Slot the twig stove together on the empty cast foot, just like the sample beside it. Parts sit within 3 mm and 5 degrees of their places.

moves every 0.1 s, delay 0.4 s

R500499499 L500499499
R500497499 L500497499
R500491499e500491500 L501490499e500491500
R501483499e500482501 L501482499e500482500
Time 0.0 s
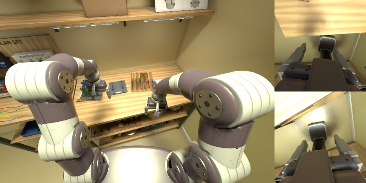C549 R526643323500600499600500500094e541539273 L443633346500600499600500499094e449541285 E500549

R501476498e500477499 L500476498e500477500
R500472498e501477497 L500472498e500477498
R500474499e501477498 L500473499e500477498
R500476499e500478499 L501476499e500478499
R500478499e500478500 L501479499e500479500
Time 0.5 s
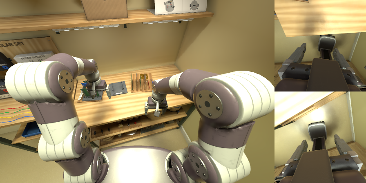C549 R526643323500600499600500500094e541540273 L443632346500600499600500499094e449542285 E500549

R500478499e500478500 L500478499e500479500
R501481499e500479502 L500480499e500479501
R501485499e499481504 L500485499e500481503
Re499489503
hold
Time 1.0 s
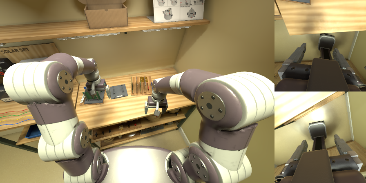C549 R526641323500600499600500500094e542540272 L443631346500600499600500499094e449542285 E500549

hold
hold
hold
B500500499
B502500493
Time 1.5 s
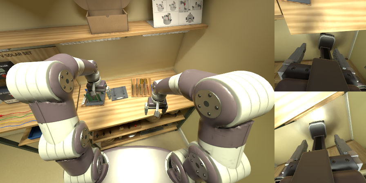C549 R526643323500600499600500500094e541539273 L443633346500600499600500499094e449541286 E500549

R500499499 B504500482
L501499499 B507500468
B510500455
B513500445
B514500437
B516500430
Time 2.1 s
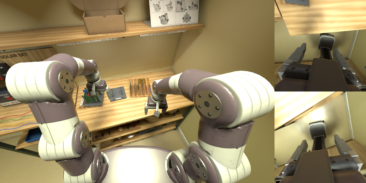C548 R526643323500600499600500500094e541539274 L443633346500600499600500499094e449541285 E500549

B517500425
B517500423
B517500424
B516500428
B515500434
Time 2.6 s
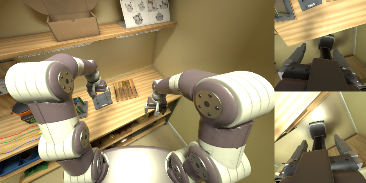C549 R526643323500600499600500500094e541539273 L443633346500600499600500499094e448541283 E500549

B513500441
B511500452
B508500463
B505501476
B503501489
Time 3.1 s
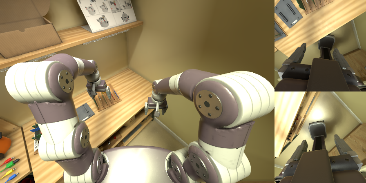C549 R526643323500600499600500500094e541539273 L443633346500600499600500499094e448541283 E500549

B502501492
B504503484
B508506471
B512509458
B514511446
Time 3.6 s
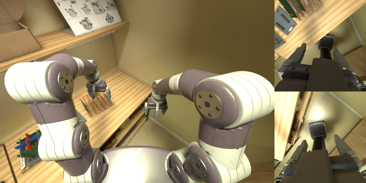C549 R526643323500600499600500500094e541539272 L443633345500600499600500499094e449541285 E500549

B517512437
B519513431
B520514426
B520515423
B521515423
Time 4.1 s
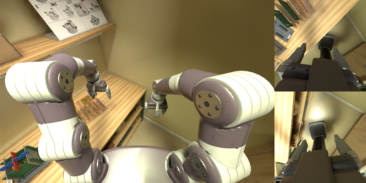C549 R526643323500600499600500500094e541539273 L443633346500600499600500499094e449541284 E500549

B520514427
B518513432
B516512439
B514510448
B511508459
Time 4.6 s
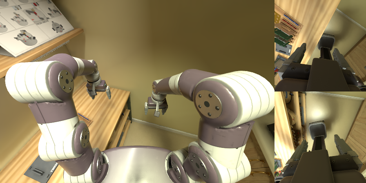C549 R526643323500600499600500500094e542539273 L443633346500600499600500499094e449541283 E500549

B508506472
B504503485
hold
hold
hold
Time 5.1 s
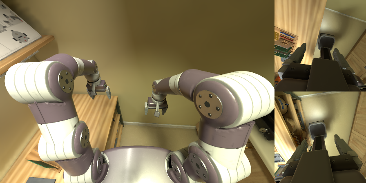C549 R526643323500600499600500500094e542539272 L443633345500600499600500499094e449541284 E500549

hold
hold
E502500
E514500
E538500
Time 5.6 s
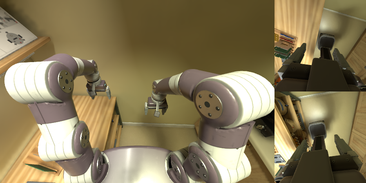C549 R526643323500600499600500500094e541539273 L443633346500600499600500499094e449541286 E500549

E569499
E600499
E626499
E646499
E657499
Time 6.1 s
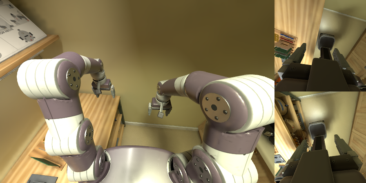C549 R534643320500600499600500492094e545539269 L454633350500600499600500491094e455541290 E505549

E658499
E650499
E633499
E609499
E577499
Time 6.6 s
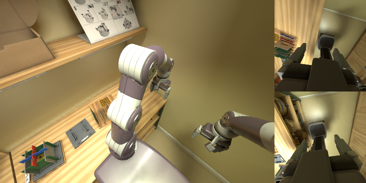C548 R588643274499600500570500428094e563539228 L546633350499600500569500428094e507541303 E546548

hold
hold
hold
hold
hold
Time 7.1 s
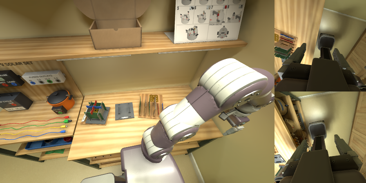C548 R600643213499600500515500401094e553540191 L610633299499600500514500401094e551541284 E581548

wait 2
L494506510501494500460
L489513521502488499460
L486517529502484499460
L484518532503482499478
L484519533503481499500
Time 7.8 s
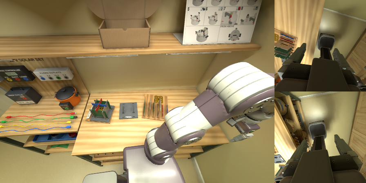C548 R599643209499600500511500401094e551540189 L613633295499600500511500401093e554541282 E583548

L484519533503481499500
L483520533503481500500
L483520533504481500500
L484520533504481499500
L484519534503481499500
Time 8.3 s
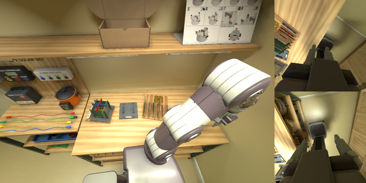C548 R599643209499600500511500401094e551540189 L606643311500600504542503409031e554542287 E583548

L483519534503481499500
L484520534504481499500
L484520533504481500500
L484519533504481500500
L483519533504481499500
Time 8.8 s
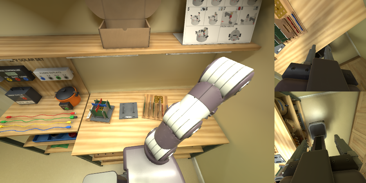C548 R599643209499600500511500401094e551540189 L597654329499600508570507429031e557546296 E583548

L483519533504481499500
L483519532503481499500
L484519533503481499500
L484519533504481499500
L484519533504481499500
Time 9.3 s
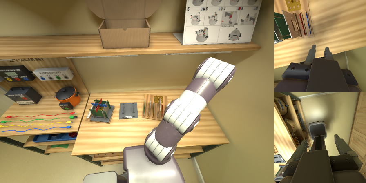C548 R599643209499600500511500401094e551540188 L589666347496599513590509458031e559553308 E583548

L483519533504481499500
L483519532504481500500
L483519532503481500500
L483519533503481499500
L484519533504481499500
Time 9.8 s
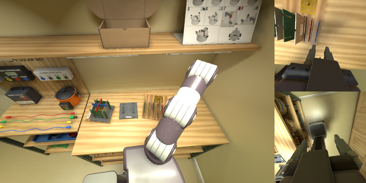C548 R599643209499600500511500401094e551540188 L581677365493599516599508493031e560562321 E583548

L484519532504481499500
L484519532504481499500
L484518532504481499500
L483518533504481500500
L483519532503482500500
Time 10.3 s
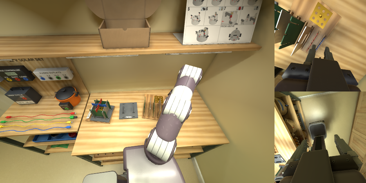C548 R599643209499600500511500401094e551540188 L573687380488598517597507525031e558575333 E583548

L485518530503483499500
L486516528504484499500
L488514524504485499500
L489512520503487499500
L491509517502490500500
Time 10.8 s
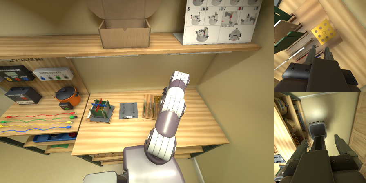C548 R599643209499600500511500401094e551540188 L564699399483597516580504559031e555591343 E583548

L493507513502493500500
L496504507501496500500
hold
hold
hold
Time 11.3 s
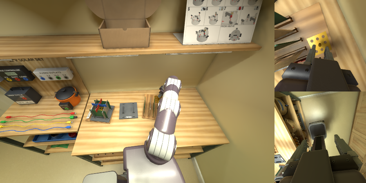C548 R599643209499600500511500401094e551540188 L559706411480597516564501577031e551607349 E583548

hold
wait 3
L499497498
hold
hold
hold
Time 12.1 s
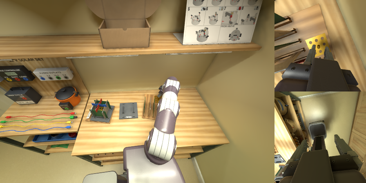C548 R599643209499600500511500401094e551540188 L558707412479597516563501578031e551610349 E583548

L499509498
L499520496
L499524496
L499521497
L499516498
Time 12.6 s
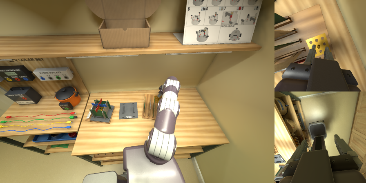C548 R599643209499600500511500401094e551540188 L558706412479597516563501578031e551610349 E583548

L499512498
L499506499
hold
hold
L499498499501500499468
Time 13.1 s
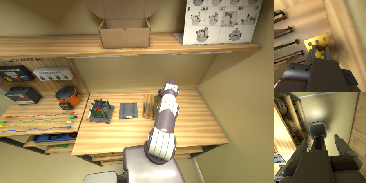C548 R599643209499600500511500401094e551540188 L558717411479597516563501578031e551619349 E583548

hold
L499498499500500500500
hold
hold
hold
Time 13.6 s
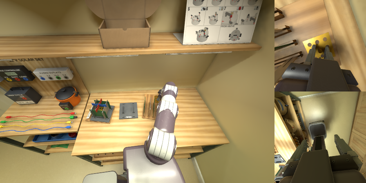C548 R599643209499600500511500401094e551540188 L558719411480597516563500578020e551621349 E583548

L500484498
L500469498
L499454499
L498447498
L496443497
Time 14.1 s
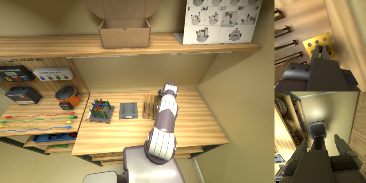C548 R599643209499600500511500401094e551540188 L558719411480597516563500578012e551621349 E583548

L490446495
L477455490500499500500
L464466484500497500500
L456479481500496500500
L451489479499496501500
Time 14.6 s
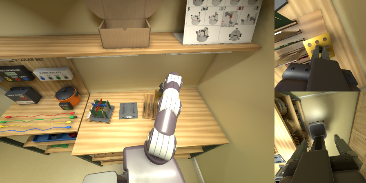C548 R599643209499600500511500401094e551540188 L557694410480597517563500578012e550599348 E583548

L449495478499496501500
L449497478500496501500
L449499478500495500500
Re500501500 L449501478500495500500e472488498
L449504478500496501500
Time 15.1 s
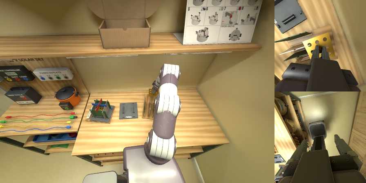C548 R599643209499600500511500401094e551540188 L537682402479597515559500581012e539579343 E583548

L450508478500496501500
L451513479500496501500
L452517480500497501500
L456522481500497501500
L459525482500497500500
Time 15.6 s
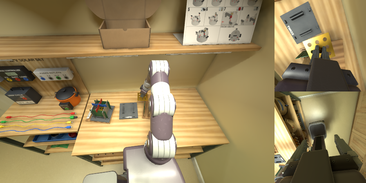C548 R599644209499600500511500401094e552540188 L510684391478597514552499585012e525572341 E583548

L466528485500497500500
L474529489
L483527493500499501500
L491525496
L497519497
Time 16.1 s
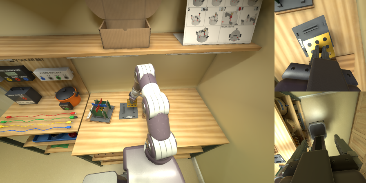C548 R599643209499600500511500401094e552540188 L486696382478597512547499588012e509578341 E583548

L499513499
L500506500
hold
hold
hold
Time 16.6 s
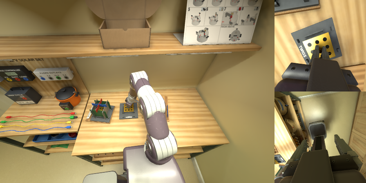C548 R599643209499600500511500401094e552540188 L480709379477597512546500589012e503590342 E583548

hold
hold
L501498499
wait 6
L499503498500499500500
L497507496
L497508496500499500500
L499505498
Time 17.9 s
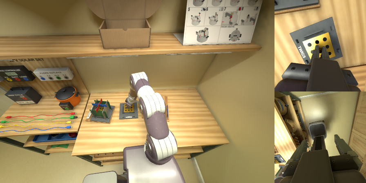C548 R599643209499600500511500401094e552540188 L480711379477597512546500589012e503591343 E583548

hold
hold
L500500499
hold
L500501499500500500510
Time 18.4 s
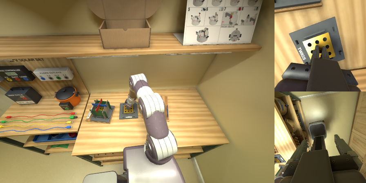C548 R599643209499600500511500401094e552540188 L479714379477597511545500590012e502594343 E583548

L500501499500500500504
L500501499500500500514
hold
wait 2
L500496499
L501484499
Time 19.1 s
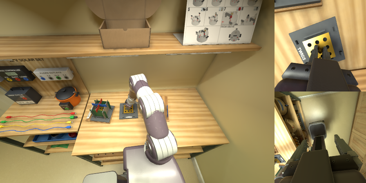C548 R599643209499600500511500401094e552540188 L479714379477597511545500589026e502595343 E583548

L502470499
L505458498
L510453498500501499500
L514463497499506499500
L516476498497512499504
L517485499496516498500
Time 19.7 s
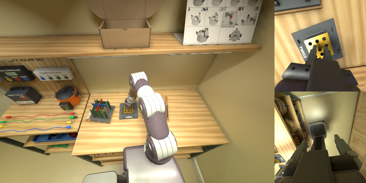C548 R599643209499600500511500401094e552540188 L479710378477597512545500589026e502589342 E583548

L518490498496518498500
L519493497496519498500
L520493497496519498500
L521494497496518498500
L523496497496518498500
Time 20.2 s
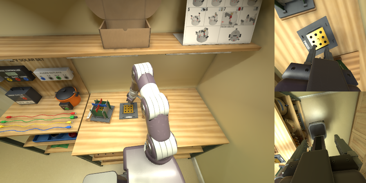C548 R599643209499600500511500401094e551540188 L486691378480597512558501582030e506574338 E583548

L523497497496519498500
L524497497496519498500
L523496497496519498500
L523496497496519497500
L523496497496519497500
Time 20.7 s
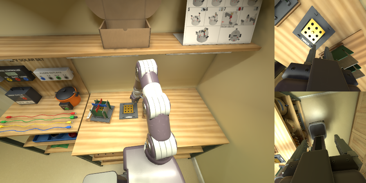C548 R599643209499600500511500401094e552540188 L497688377487599511582504557030e511570338 E583548

L523496497496519498500
L523496497497518498500
L522496497497518498500
L520496497497516498500
L517497497497514498500
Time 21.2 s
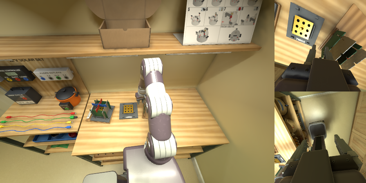C548 R599643209499600500511500401094e552540188 L509687376494600506597504524030e516568338 E583548

L513498497497511499500
L510498498498509499500
hold
hold
hold
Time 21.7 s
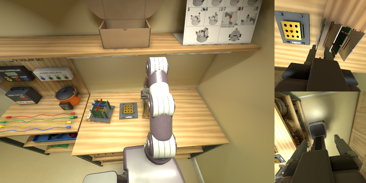C548 R599644209499600500511500401094e551540188 L520685375499600502600502493030e522567338 E583548

hold
L500499499
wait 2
L495504507
L490510515
L490519515
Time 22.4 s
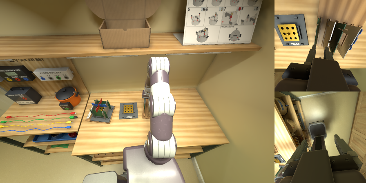C548 R599643209499600500511500401094e551540188 L523685374500600500599500485030e523567338 E583548

L494525510500500499500
L497523504
L499516500
L500508498
hold
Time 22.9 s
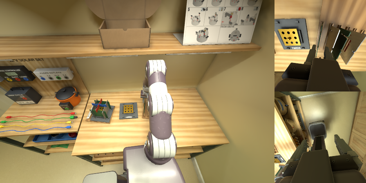C548 R599643209499600500511500401094e552540188 L519691380500600499599500485030e521573342 E583548

hold
L500500499500500500470
hold
L500499499
hold
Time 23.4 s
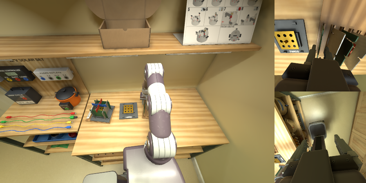C548 R599644209499600500511500401094e551540188 L519697380500600499599499485030e520579345 E583548

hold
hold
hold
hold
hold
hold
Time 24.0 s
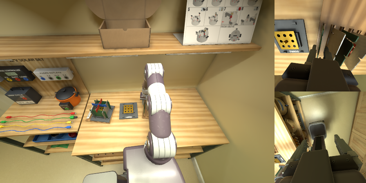C548 R599643209499600500511500401094e551540188 L519698380500600499599499485028e520579345 E583548

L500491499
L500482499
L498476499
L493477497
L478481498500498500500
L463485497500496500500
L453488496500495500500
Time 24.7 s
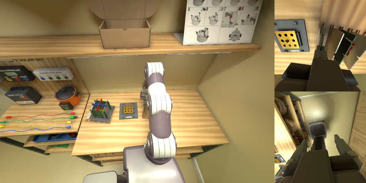C548 R599643209499600500511500401094e551540188 L519694380500600500599499485003e520576343 E583548

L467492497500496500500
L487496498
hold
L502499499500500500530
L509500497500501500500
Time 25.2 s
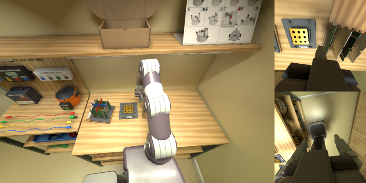C548 R599644209499600500511500401094e551540188 L505685380501600500599499490000e512570339 E583548

L520500494500502500500
L534501492500503501500
L543501490500504501500
L541501490500503501500
L532501492500502500500
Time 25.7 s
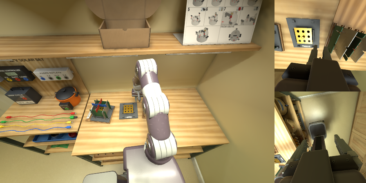C548 R599643209499600500511500401094e551540188 L503684379501600500600499491030e511570338 E583548

L518500495
hold
hold
L499499499500501500500
L500499499
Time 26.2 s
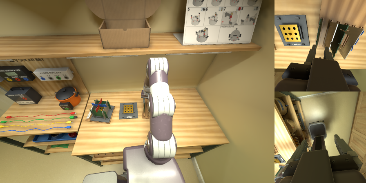C548 R599644209499600500511500401094e551540188 L522685375499600500599501486030e522568338 E583548

hold
hold
hold
hold
L499500501
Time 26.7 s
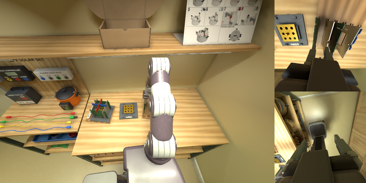C548 R599643209499600500511500401094e552540188 L524685374499600500599500484030e524568338 E583548

L493503508
L488508515500499499500
L489517515
L492524510
L496523504
L499517500
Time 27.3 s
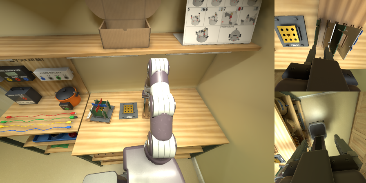C548 R599644209499600500511500401094e551540188 L522687377500600499599500485030e523569339 E583548

L500508499
hold
L500499499
L500499499500500500470
hold
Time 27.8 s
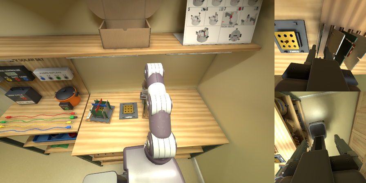C548 R599643209499600500511500401094e551540188 L519697380500600499599499485030e520579345 E583548

hold
hold
L500499499
hold
hold
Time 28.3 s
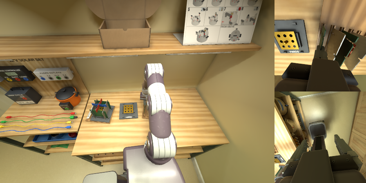C548 R599643209499600500511500401094e551540188 L519698381500600499599499485002e520579345 E583548

L500491499
L500482499
L500476499
L497473498
L483473498500498500500
L468475497500496500500
L456483496500495500500
L450492496500495500500
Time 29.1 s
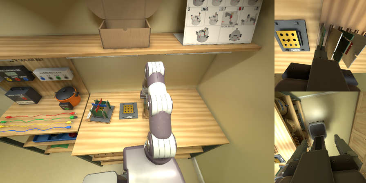C548 R599643209499600500511500401094e551540188 L519693380500600499599500485003e521575342 E583548

L447497495500494500500
L447497495501494500500
L449497496501495501500
L451497496500495501500
L456498496500495500500
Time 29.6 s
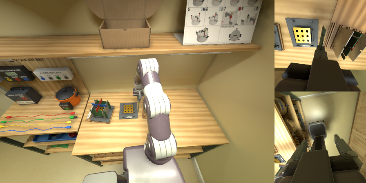C548 R599643209499600500511500401094e552540188 L502682380501600499600499492003e510569338 E583548

L462499497500495500500
L472505497500496501500
L481511498
L490512499
L497509498
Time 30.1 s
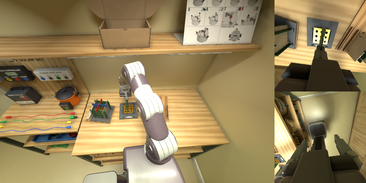C548 R599643209499600500511500401094e552540188 L476682378502600500600498502003e495573335 E583548

L500504499
hold
L501498499
hold
hold
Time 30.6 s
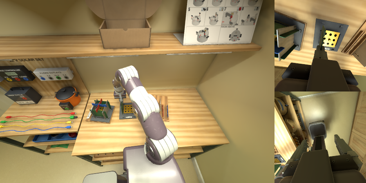C548 R599643209499600500511500401094e552540188 L466687377501600499600499505003e490578336 E583548

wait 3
L502502501500499501500
L504506502
L503509501
L501509500
L501510499
L501509499
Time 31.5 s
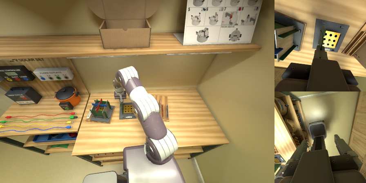C548 R599643209499600500511500401094e552540188 L467689378500600499600500506003e490579336 E583548

L501509498
L501508498500500500500
L501504499
L501500500
hold
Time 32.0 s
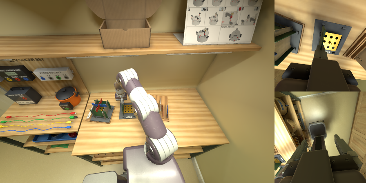C548 R599643209499600500511500401094e552540188 L467696378500600499600500506003e489584338 E583548

hold
L501501499500500500519
hold
hold
hold
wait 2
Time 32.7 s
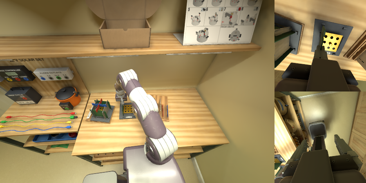C548 R599644209499600500511500401094e552540188 L467697378499600499600501506003e489586339 E583548

hold
hold
L501491499
L501478499
L511472498501500500500
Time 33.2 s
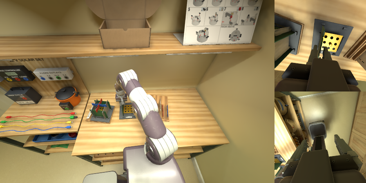C548 R599643209499600500511500401094e552540188 L467698378499600499600501506022e489586339 E583548

L528473496501502500500
L543481495501503500508
L552491495501504499500
L556497495501504499500
L558499495502504499500
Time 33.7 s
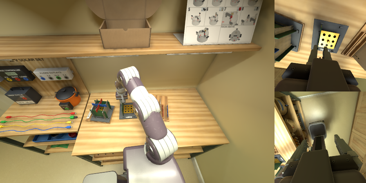C548 R599643209499600500511500401094e552540188 L469691378499600500600501506022e491580337 E583548

L558499495502504499500
L557498494502505499500
L557498494502505499500
L557499494502504499500
L556499494502504499500
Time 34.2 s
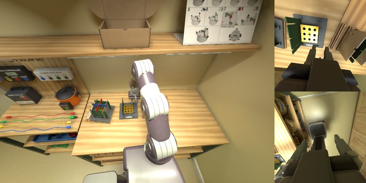C548 R599643209499600500511500401094e552540188 L495686376499600503600501499030e506569336 E583548

L551499494501504499500
L545499495501504499500
L538498496501503499500
L531498497501502499500
L524499497501502499500
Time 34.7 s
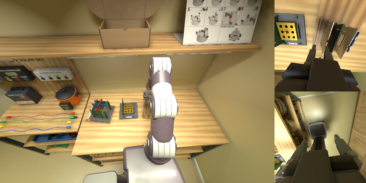C548 R599644209499600500511500401094e551540188 L527685373500600507600501490030e524566335 E583548

L515499498
L507499499
hold
hold
hold
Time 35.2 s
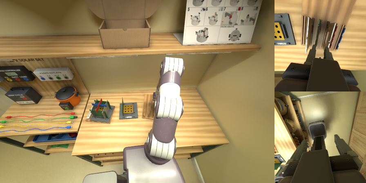C548 R599644209499600500511500401094e551540188 L544685371501600509599501485030e536565334 E583548

hold
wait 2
L499499498
hold
L499499499
hold
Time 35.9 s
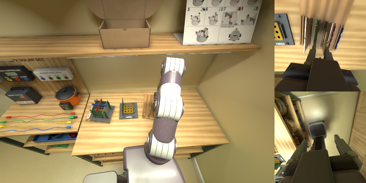C548 R599644209499600500511500401094e551540188 L545685371501600509599500485030e537565333 E583548

hold
L493503508
L487509516
L488518515500501500500
L492524510
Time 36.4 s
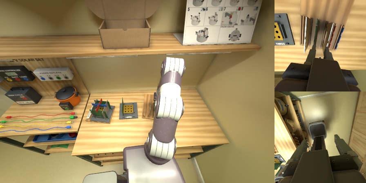C548 R599644209499600500511500401094e551540188 L545685371501600509599500485030e537565333 E583548

L497523504500500500500
L499517500
L500508498
L500502498
hold
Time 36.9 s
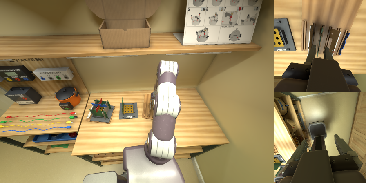C548 R599643209499600500511500401094e551540188 L541694377501600508599500485030e535573339 E583548

L499499499500500500470
hold
hold
hold
hold
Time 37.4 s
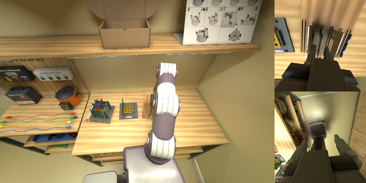C548 R599644209499600500511500401094e551540188 L541697377501600508599500485028e535577342 E583548

hold
L499491499
L499482499
L500475499
L500471498
L500462499
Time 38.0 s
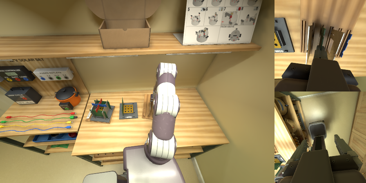C548 R599644209499600500511500401094e551540188 L540697377501600508599500485003e534577342 E583548

L499452499
L497446499
L492448499
L478461500501498500500
L463477501501495500500
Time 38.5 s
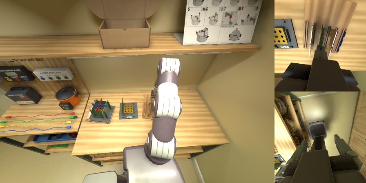C548 R599644209499600500511500401094e551540188 L540684377501600508599500485003e534567335 E583548

L453496501500494500500
L450510502500494500500
L449516501500493501500
L450518501500493501500
L452517500500494501500
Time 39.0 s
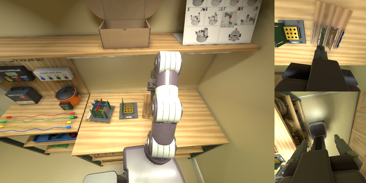C548 R599644209499600500511500401094e551540188 L529663378501600508599500489003e527554325 E583548

L454517501500494501500
L462520500500495500500
Re500501500 L471523500500496500500e480517515
L481524500
L490524499
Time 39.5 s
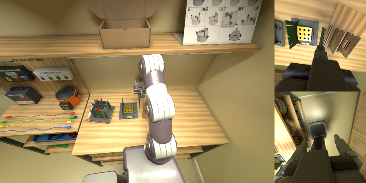C548 R599643209499600500511500401094e552540188 L503672379500600508600500501003e514560329 E583548

L496519499
L499512499
L500505499
hold
hold
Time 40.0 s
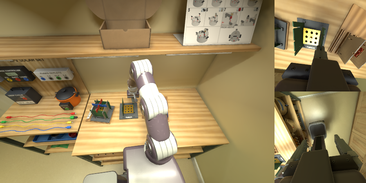C548 R599644209499600500511500401094e552541188 L492686379500600507600500505003e505569336 E583548

hold
hold
hold
L501498499
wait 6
L500502499500499500500
L499507500
L500510500
L500509499
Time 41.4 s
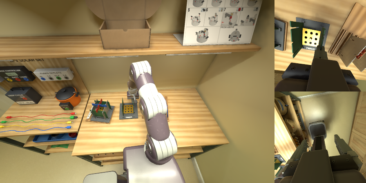C548 R599644209499600500511500401094e551541188 L492688379499600508600500505003e504572338 E583548

L500508499
L500509498
L501509499
L501507499
L500503499
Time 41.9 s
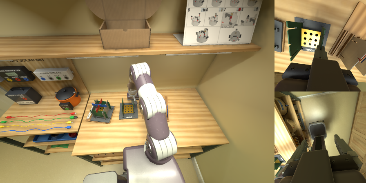C548 R599644209499600500511500401094e551541188 L492693379499600507600500506003e503576339 E583548

L500500499
hold
hold
L500501499500500500519
hold
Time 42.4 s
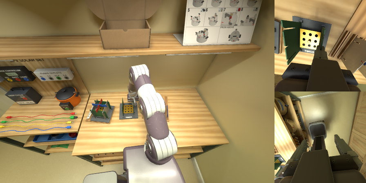C548 R599644209499600500511500401094e551541188 L492697380500600508600500506003e503579341 E583548

hold
hold
L501492499
L501481499
L508474498500501500500
L520472495500503500500
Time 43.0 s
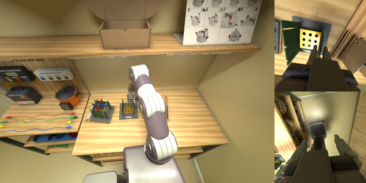C548 R599644209499600500511500401094e552541188 L492698380499600508600500506022e503580341 E583548

L534478494500505500508
L544489493500506500500
L549496492500506500500
L548498493500507500500
L544498492500507500500
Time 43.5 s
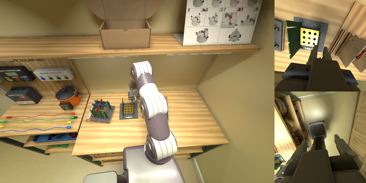C548 R599644209499600500511500401094e552541188 L496689379499600508600500504022e506572338 E583548

L539498493500506499500
L533498494500504499500
L528499495500504499500
L522499496
L516499497500502500500
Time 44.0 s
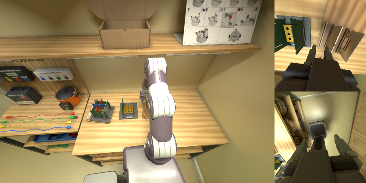C548 R599644209499600500511500401094e551541188 L519685375499600508600501492030e521567336 E583548

L510499497500502500500
L505499498
L501499499
hold
hold
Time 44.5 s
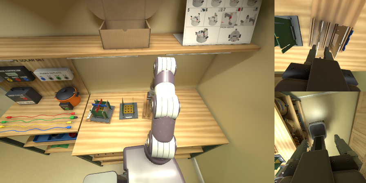C548 R599644209499600500511500401094e551541188 L533685373500600508599501486030e529566335 E583548

hold
hold
L494504507
L488511515500500499500
L488519514
L492525509
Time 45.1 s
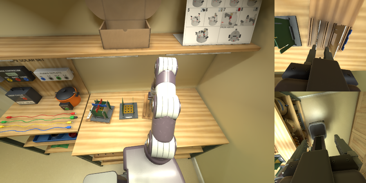C548 R599644209499600500511500401094e551541188 L534685373500600508599501485030e530566335 E583548

L496523503
L499517500
L500508499
hold
L500499499
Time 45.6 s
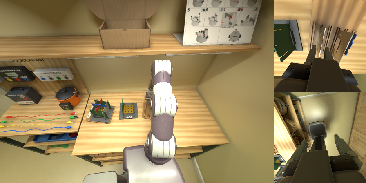C548 R599644209499600500511500401094e551541188 L530693378501600508599500485030e528574341 E583548

L500499499500500500470
hold
hold
hold
L500499499501500500500
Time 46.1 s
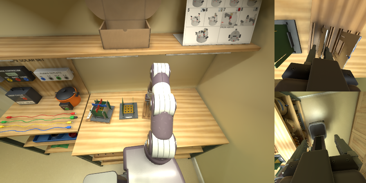C548 R599644209499600500511500401094e551541188 L530698379501600508599500485030e527577343 E583548

hold
hold
L500490499
L500481499
L500475499
L499469499
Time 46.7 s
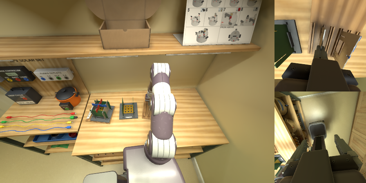C548 R599644209499600500511500401094e551541188 L530698379501600508599500485003e527577343 E583548

L498459499
L495452499500501500500
L489456500500504500500
L484465501501508501500
L482475501502512502500
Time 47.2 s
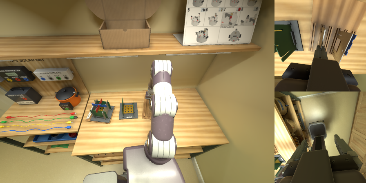C548 R599644209499600500511500401094e551541188 L530689379501600508599500485003e527570339 E583548

L482483501503516502500
L480487502503518502500
L479489502503518503500
L478491502503518503500
L476492502503518503500
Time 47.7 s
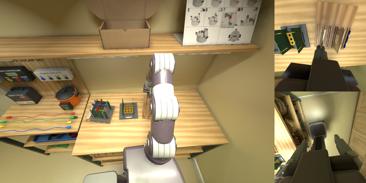C548 R599644209499600500511500401094e551541188 L524669379501600510597502474003e524558329 E583548

L475493502503519503500
L475493502503519503500
L476492501503518503500
L476492501503518502500
L476493502503518502500
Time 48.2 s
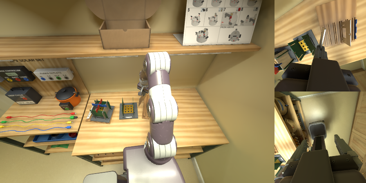C548 R599644209499600500511500401094e551541188 L512665381501599514582507443003e517555326 E583548

L476493502503518503500
L476492502503519503500
L476492501503519503500
L476492502503518503500
L477493501503518503500
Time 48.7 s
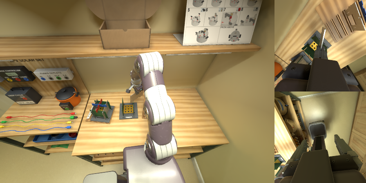C548 R599644209499600500511500401094e551541188 L499662383503598519558514419003e510555324 E583548

L479495501503518503500
L481499501503517503500
L485505501503513502500
L488510500502508501500
L493511500
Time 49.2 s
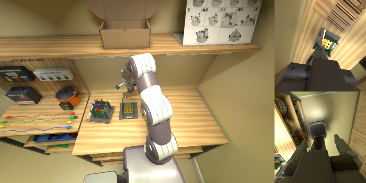C548 R599644209499600500511500401094e552541188 L486659384506597522526520406003e504556323 E583548

L497509499
L500505498500500501500
hold
hold
hold
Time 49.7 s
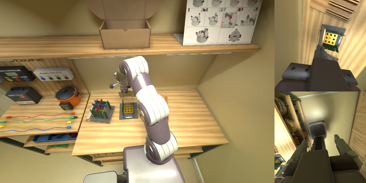C548 R599644209499600500511500401094e552541188 L479663385508597524506524403003e498560325 E583548

L501498499
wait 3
L502504501498500500500
L503511503496500500500
L502516504494500500500
L500517506493500500500
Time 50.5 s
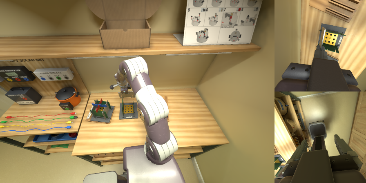C548 R599644209499600500511500401094e552541188 L479665385508597524506523403003e498561325 E583548

L500518508491500499500
L500518509489500499500
L500517507491500500500
L500515506494500500500
L500514503
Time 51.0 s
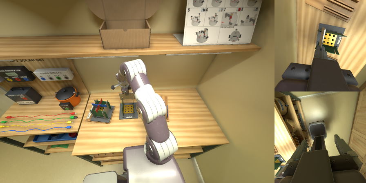C548 R599644209499600500511500401094e552541188 L479672387508599515506515401003e497568332 E583548

L500515500502500500500
L500514499
L500511500503500500500
L501506500
hold
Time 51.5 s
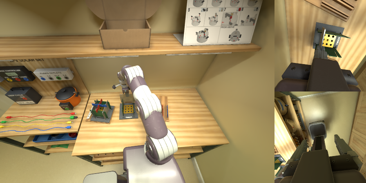C548 R599644209499600500511500401094e552541188 L479682391509600500506499400003e496581340 E583548

hold
L500497500
L500499500
L500506500
L500514501
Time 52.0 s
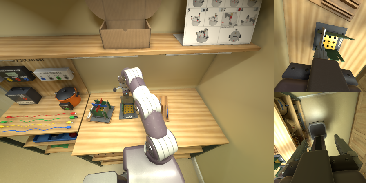C548 R599644209499600500511500401094e552541188 L479687391509600502506502400003e495584341 E583548

L500518501
L500517501499500500500
L501515501
L501511501499500501500
L501505501
hold
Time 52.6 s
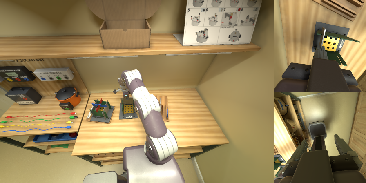C548 R599644209499600500511500401094e552541188 L479694391509600502506501400003e494588343 E583548

hold
L500501501500500500500
hold
hold
L501502500500500500519
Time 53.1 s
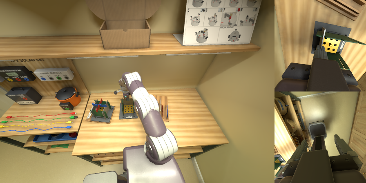C548 R599644210499600500511500401094e552541189 L479698392509600500506499400003e494593345 E583548

hold
hold
hold
L500496498
L500485498
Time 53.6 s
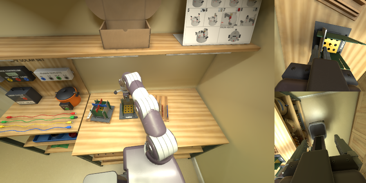C548 R599644209499600500511500401094e552541188 L479698392509600499506499400022e494593345 E583548

L503473498500499500500
L512471496500494500500
L523477493500489500508
L532486490499485501500
L537494489499482501500
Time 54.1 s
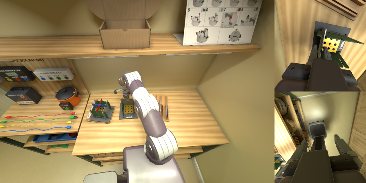C548 R599644209499600500511500401094e552541188 L479695391509600500506499400022e494592344 E583548

L539499489499481501500
L539499489499481500500
L539498488498481500500
L538498488498481501500
L538499489499481501500
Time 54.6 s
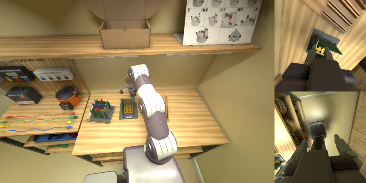C548 R599644209499600500511500401094e551541188 L493687387507600501531499405030e502579341 E583548

L538499489499481500500
L538498489499481500500
L538498489499481500500
L538498488499480500500
L537499488499481501500
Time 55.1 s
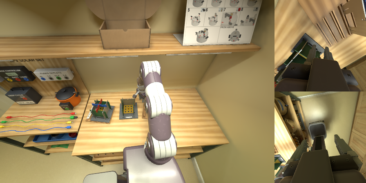C548 R599644209499600500511500401094e551541188 L514687382504600501562498422030e515573340 E583548

L538498489499481501500
L538498489499481500500
L535498489499482500500
L531499490499484500500
L527499491499486500500
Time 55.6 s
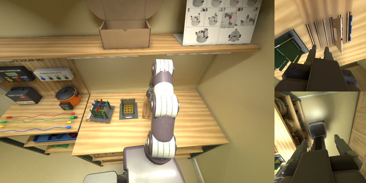C548 R599644209499600500511500401094e551541188 L534686376501600501586499448030e528569338 E583548

L523498493499488500500
L518498494499491500500
L513499495500493500500
L507499497500496499500
hold
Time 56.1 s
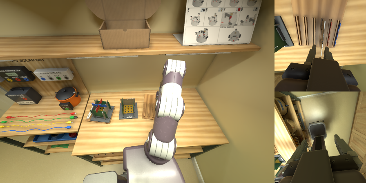C548 R599644209499600500511500401094e551541188 L551686371500600500597500476030e540569335 E583548

hold
hold
hold
hold
hold
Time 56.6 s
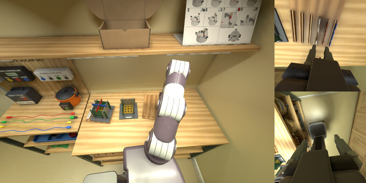C548 R599644209499600500511500401094e551541188 L556686370500600499599500485030e543569334 E583548

L499499499
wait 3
L493503507501500501500
L487509515
L488519515
L492525510
L496523504
L499517500
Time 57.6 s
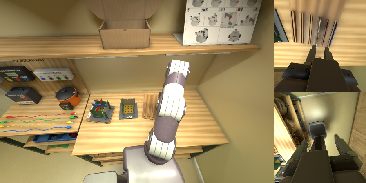C548 R599644209499600500511500401094e551541188 L554686371500600500599500484030e543570335 E583548

L500508498
hold
hold
L500499499500500500470
hold
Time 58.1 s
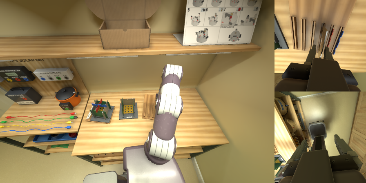C548 R599644209499600500511500401094e551541188 L551697375499600499599500485030e542579341 E583548

hold
L499499499
hold
hold
L499490499
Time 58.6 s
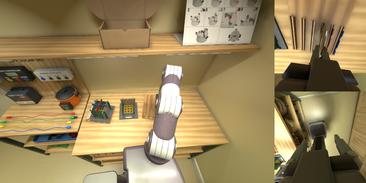C548 R599644209499600500511500401094e551541188 L551698375499600500599501485013e542580341 E583548

L499481499
L497474499
L492473497500502500500
L482473496500509500500
L473476495500516500500
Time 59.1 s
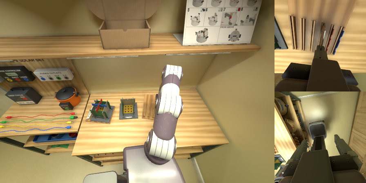C548 R599644209499600500511500401094e551541188 L551698375500600499599500485003e542579341 E583548

L467476495500519500500
L464476495500519501500
L463475494500519501500
L463475493500520500500
L464476494500520500500
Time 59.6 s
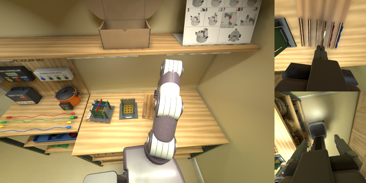C548 R599644209499600500511500401094e551541188 L544684374500600500596500472003e536568336 E583548

L465478495500520501500
L466480495500520501500
L468482494499519501500
L469484495500519500500
L469485495500520500500
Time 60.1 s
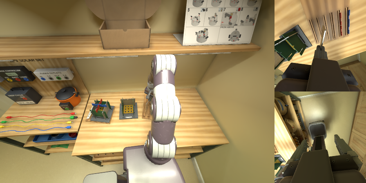C548 R599644209499600500511500401094e551541188 L526672372500600500580500440003e525559329 E583548

L464486494500519501500
L459488493500519501500
L459493493500519500500
L462497494500518500500
L467501495500517501500
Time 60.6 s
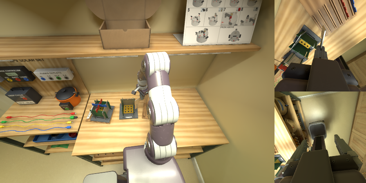C548 R599644209499600500511500401094e551541188 L509663370500600500553500415003e516554323 E583548

L472502496500515501500
L477502497500513501500
L483503497500510501500
L489505498500506500500
L494506498500503500500
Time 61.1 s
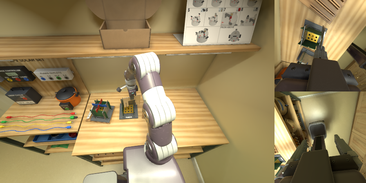C548 R599644209499600500511500401094e552541188 L489661367501600499522499402003e507554321 E583548

L498504498
hold
hold
L501498499
hold
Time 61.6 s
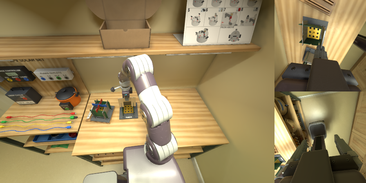C548 R599644209499600500511500401094e552541188 L480663367500600499506499400003e502557322 E583548

hold
hold
L501498499
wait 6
L501506498
L502514498
L501520498
L500523499
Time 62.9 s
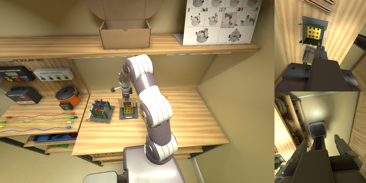C548 R599644209499600500511500401094e552541188 L480664366500600499506499400003e502557322 E583548

L500524499
L501524499
L501521500500499500500
L500517500499500500500
L500514499498500500500
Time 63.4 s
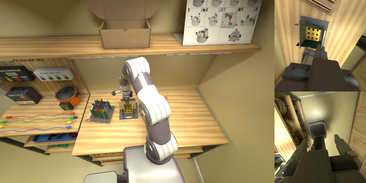C548 R599644209499600500511500401094e552541188 L480675366500600499506499400003e500562326 E583548

L501512499
L501506499
L501501499500500500500
L500498499
hold
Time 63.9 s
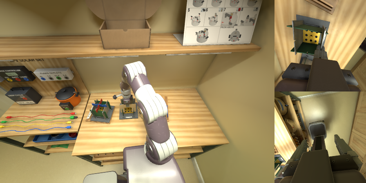C548 R599644209499600500511500401094e552541188 L480685366500600497506497400003e497570331 E583548

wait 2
L501507499
L501516499
L500519499
L500517499501500500500
L500514499502500500500
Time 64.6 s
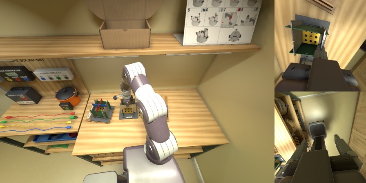C548 R599644209499600500511500401094e552541188 L481687366500600497506497400003e497571332 E583548

L500511499503500501500
L500505499
hold
hold
hold
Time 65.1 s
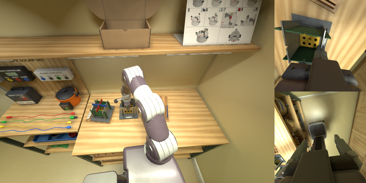C548 R599644209499600500511500401094e552541188 L481696366500600498506498400003e495578336 E583548

L501501499500500500519
hold
hold
hold
L501492499
L501479499
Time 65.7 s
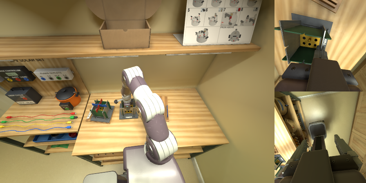C548 R599644209499600500511500401094e552541188 L480698366500600499506499400003e495579336 E583548

L507471499500497500500
L518471499500492500500
L529477500500487500504
L538485500500483500500
Re500501500 L545493500500482499500e526489505
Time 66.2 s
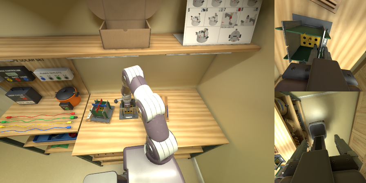C548 R599644209499600500511500401094e552541188 L481694366500600500506500400022e496576334 E583548

L549499501500482499500
L551504501500483499500
L551509500500486499500
L548511499500486499500
L540511500500485499500
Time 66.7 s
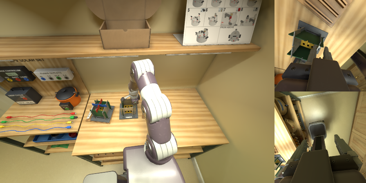C548 R599644209499600500511500401094e551541188 L496685366499600500530500405026e507566332 E583548

L534511500500483499500
L531511500500482499500
L531511500500482499500
L532512500500481500500
L534513500500481500500
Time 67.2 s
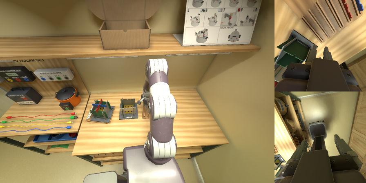C548 R599645209499600500511500401094e551542188 L521689367499600500556500417026e522568336 E583548

L535514499501481499500
L536514500501481499500
L537515500500482499500
L535514500500483499500
L532513500500485499500
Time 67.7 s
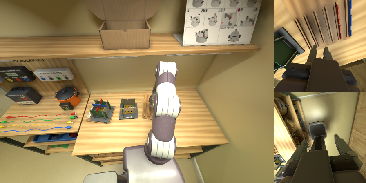C548 R599645209499600500511500401094e551542188 L538696367499600499581501441026e534574339 E583548

L528512500501487499500
L524510500501489500500
L519508499500492500500
L514506499500494499500
L509503499500496499500
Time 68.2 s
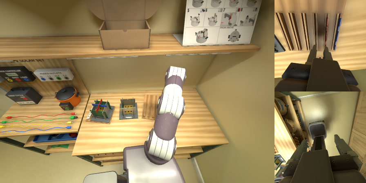C548 R599645209499600500511500401094e551542188 L557704367499600499595501470026e547582340 E583548

hold
hold
L499499500
hold
hold
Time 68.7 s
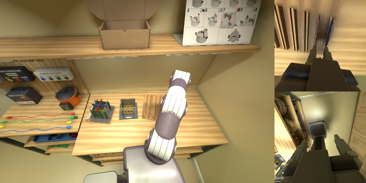C548 R599645209499600500511500401094e551542188 L566709367499600499599501484026e554587340 E583548

hold
hold
hold
L498498499
hold
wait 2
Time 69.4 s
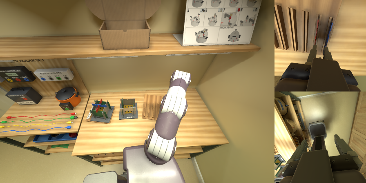C548 R599645209499600500511500401094e551542188 L566709367499600499599501484026e554588340 E583548

Re496505499 L493501508501499500500
L487505516
L488514514
L492521510
L496522504
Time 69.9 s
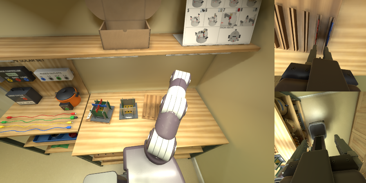C548 R599645209499600500511500401094e551542188 L566708368499600499599501484026e554587340 E583548

L499516500
L500508498
hold
L499499499
L499499499500500499474
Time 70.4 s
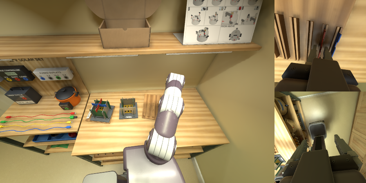C548 R599643209499600500511500401094e550541187 L562716374499600500599501485026e551595344 E583548

hold
hold
hold
hold
hold
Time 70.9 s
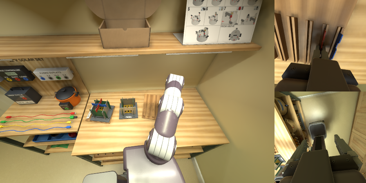C548 R599643209499600500511500401094e550541188 L562718373500600500599500485003e551597345 E583548

hold
hold
hold
hold
hold
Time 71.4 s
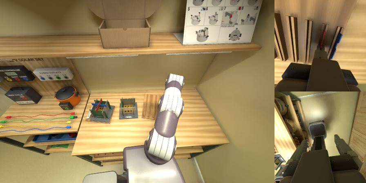C548 R599643209499600500511500401094e550541188 L561718373500600500599500485003e550597345 E583548

L499490499
L498481499
L493474500500503500500
L485472500500507500500
L474472500500512500500
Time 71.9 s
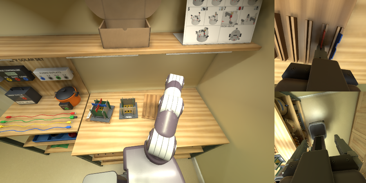C548 R599643209499600500511500401094e550541188 L561717373500600500599500485003e550597345 E583548

L463473501500517501500
L458474501500519501500
L457474501500519501500
L458474500500519501500
L458474500500520501500
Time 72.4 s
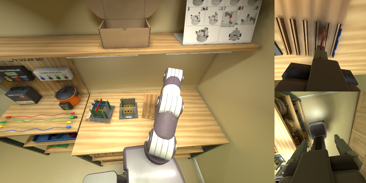C548 R599643209499600500511500401094e550541188 L553704374500600500596500472003e545585343 E583548

L459475501500520501500
L460477501499520501500
L461479501500520501500
L463481501500519501500
L463483501500519501500
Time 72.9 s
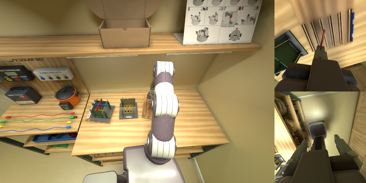C548 R599643209499600500511500401094e550541188 L532690375500600501580500440003e530573339 E583548

L461484501500519501500
L456486501500519500500
L452488502500519500500
L454494502500519501500
L459498501500518501500
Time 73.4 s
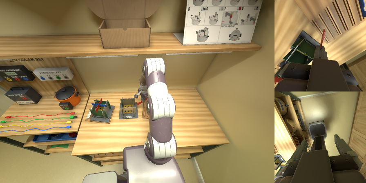C548 R599643209499600500511500401094e550541188 L514681376500600500556500417003e518567335 E583548

L466501501500516501500
L471503501500514501500
L478508500500511501500
L485511500501507501500
L492512500501504501500
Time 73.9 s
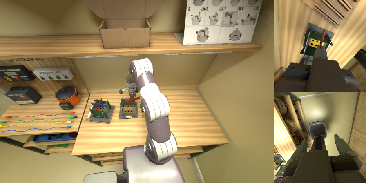C548 R599643209499600500511500401094e551541188 L489677378501600500522500402003e505567333 E583548

L497511500
L500506499500500500500
hold
hold
L500499499
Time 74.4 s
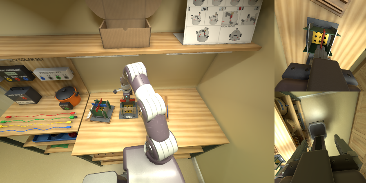C548 R599643209499600500511500401094e551541188 L480683378500600500506500400002e498572335 E583548

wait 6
L501499499
L502499499
hold
hold
hold
hold
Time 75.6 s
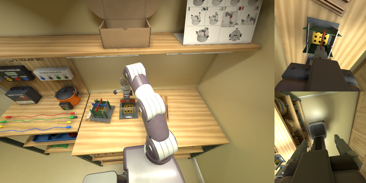C548 R599643209499600500511500401094e550541188 L479684378500600500507500400002e498574336 E583548

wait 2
L500504499
L499509499499501500500
L499511500
L500509500
L501509499
L501508499
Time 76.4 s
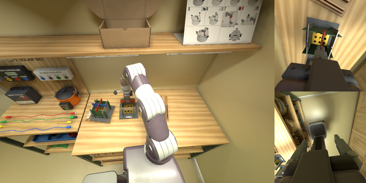C548 R599643209499600500511500401094e550541188 L480686378500600500507500400002e498574336 E583548

hold
L500502499
hold
hold
L501502499500500500519
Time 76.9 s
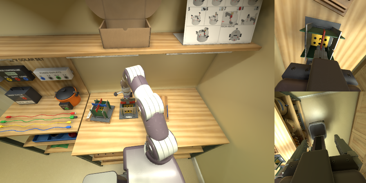C548 R599643209499600500511500401094e550541188 L479690379500600499506499400003e497578338 E583548

hold
L500502499
hold
L500490499
L501477498
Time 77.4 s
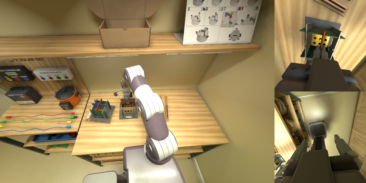C548 R599643209499600500511500401094e550541188 L479690379500600499506499400007e497579339 E583548

L509471497500497500500
L523473495500491500500
L536479493499486500504
L544488491499483500500
L550496491500482500500
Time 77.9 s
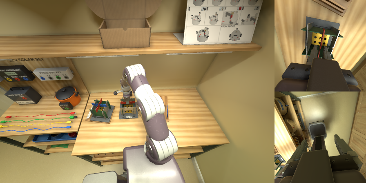C548 R599643209499600500511500401094e551541187 L479687378500600499506499400022e497576337 E583548

L553502490500482500500
L555507489500484499500
L555512489500487499500
L550514490500487499500
L544514492500485499500
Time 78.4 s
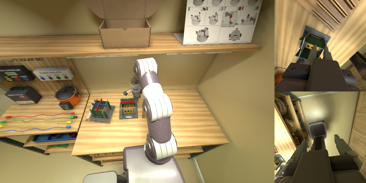C548 R599643209499600500511500401094e550541188 L498678375499600499530499405026e509566333 E583548

L539513493500483499500
L537513492500482499500
L537514492500481500500
L538515492500480500500
L539516492500480499500
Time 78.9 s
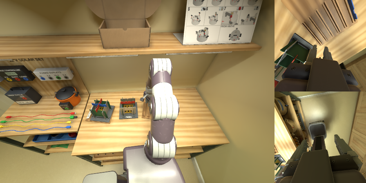C548 R599643209499600500511500401094e550541188 L526685370499600499558500419026e524566334 E583548

L541517492500481499500
L542517492500481499500
L542518491500481499500
L539517492501483500500
L536516493501485500500
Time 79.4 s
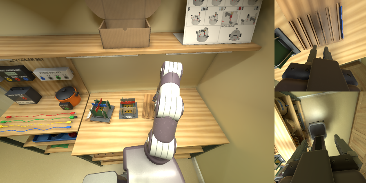C548 R599643209499600500511500401094e550541188 L544692366499600499581500441026e538572336 E583548

L531514493500487499500
L526511494500489499500
L521509496500492499500
L516507496500494499500
L510504497500496499500
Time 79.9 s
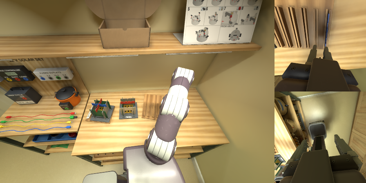C548 R599643209499600500511500401094e550541188 L565701363498600499595501470026e553580336 E583548

hold
hold
L499499499
hold
L500499499
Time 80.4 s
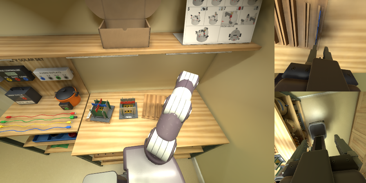C548 R599643209499600500511500401094e550541188 L575706361499600499599501484026e560585335 E583548

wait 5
L498499499
hold
hold
hold
L493501508501499500500
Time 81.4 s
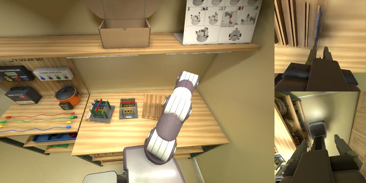C548 R599643209499600500511500401094e550541188 L576707361499600499599500484026e560585335 E583548

L487505517
L488515516
L492523510
L497522504
L499516500
L499508499
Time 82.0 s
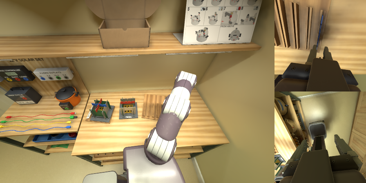C548 R599643209499600500511500401094e550541188 L573708364499600500599501485026e558587337 E583548

hold
hold
L500498499500500500474
hold
hold
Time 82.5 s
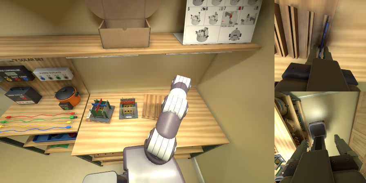C548 R599643209499600500511500401094e550541188 L571718367499600499599501485026e557596341 E583548

L499499499
hold
hold
L499491499
L498482499
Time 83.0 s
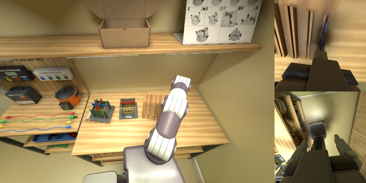C548 R599643209499600500511500401094e550541188 L571718367499600499599501485002e558596341 E583548

L491475499
L482473500500499500500
L467474501500498500500
L455477502500497500500
L449479502500496500500
L449479502500496501500
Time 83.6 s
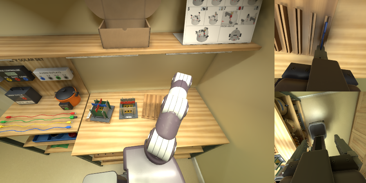C548 R599643209499600500511500401094e550541188 L569710367500600500599500485002e556591339 E583548

L449479502500497501500
L449479502500497501500
L449479502500496501500
L448479502500496501500
L448479502499497501500
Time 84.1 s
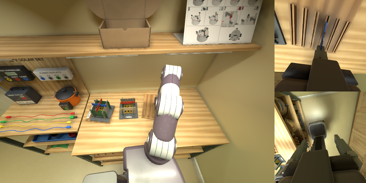C548 R599643209499600500511500401094e550541188 L545698369500600500600500491002e540578339 E583548

L449479502499497501500
L449479503500496501500
L449478503500496501500
L450478503500497501500
L451479502500497501500
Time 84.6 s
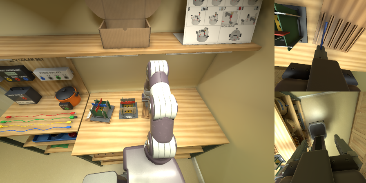C548 R599643209499600500511500401094e550541188 L519688371500600499600500497002e522570336 E583548

L455481502500497501500
L460485502500497501500
L468494502
L477503501500499500500
L488508501
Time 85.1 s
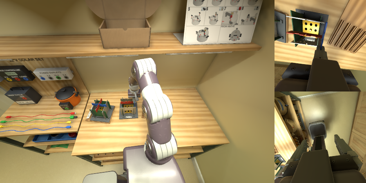C548 R599643209499600500511500401094e550541188 L492677372500600499600500504002e507565331 E583548

L495509500
L499505499
hold
hold
L501499499
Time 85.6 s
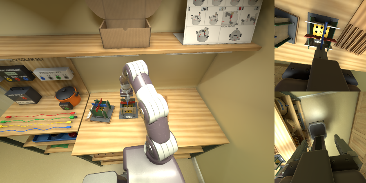C548 R599643209499600500511500401094e551541188 L480677374500600499600500506002e499567331 E583548

hold
hold
L501499499
L502499499
hold
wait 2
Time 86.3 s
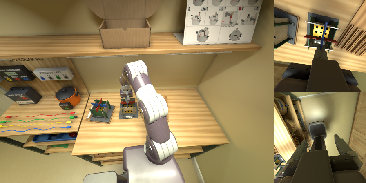C548 R599643209499600500511500401094e550541188 L480678373500600499600500506002e499568331 E583548

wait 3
L500505500
L499512501
L499514501
L500514499
L500513499
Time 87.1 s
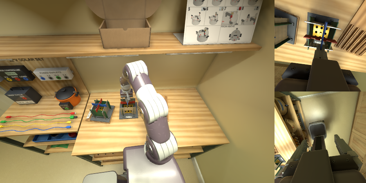C548 R599643209499600500511500401094e550541188 L480679374500600499600500506002e499568331 E583548

L501512499
L501512500
L500511499
L500506499
hold
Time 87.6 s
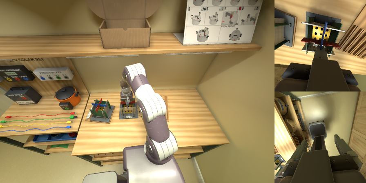C548 R599643209499600500511500401094e550541188 L480687374500600499600500506002e498574334 E583548

hold
L501502499500500500520
hold
hold
hold
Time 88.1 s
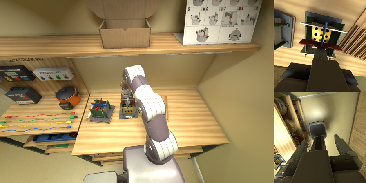C548 R599643209499600500511500401094e550541188 L480690374500600499600500506002e497577336 E583548

L500490499
L500477499
L504467491
L510463479
L515467468500500500540
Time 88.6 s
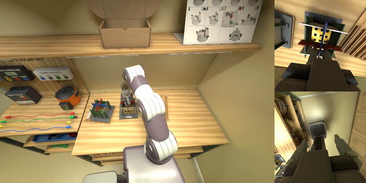C548 R599643209499600500511500401094e551541187 L480691374500600499600500506022e497577336 E583548

Re500501500 L519478460500500500540e512468476
L519487459499500500536
L516492465
L512494472
L509495479
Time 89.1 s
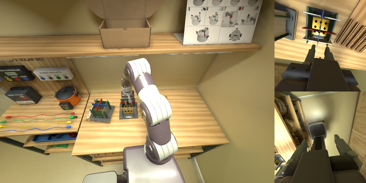C548 R599643209499600500511500401094e551541188 L483676367500600500600500506034e501563327 E583548

L506497486
L503498494
hold
hold
hold
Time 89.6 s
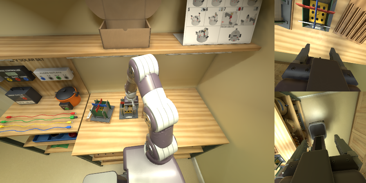C548 R599644209499600500511500401094e550542188 L490672350499600499600501506070e505554317 E583548

hold
L501499498
hold
hold
L500499499
hold
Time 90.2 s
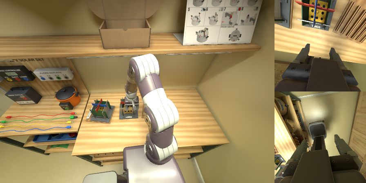C548 R599644209499600500511500401094e550542188 L491671349500600499600500506070e506554317 E583548

hold
hold
hold
hold
hold
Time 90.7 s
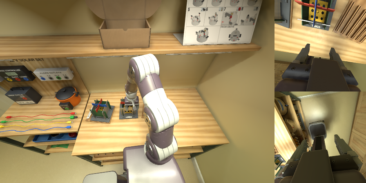C548 R599644209499600500511500401094e550542188 L491671349500600499600500506070e506553317 E583548

hold
hold
hold
hold
hold
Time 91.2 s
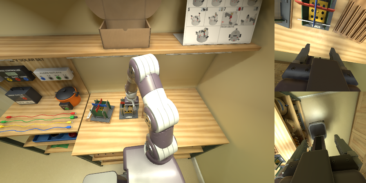C548 R599644209499600500511500401094e550542188 L491671349500600499600500506070e506553317 E583548

done
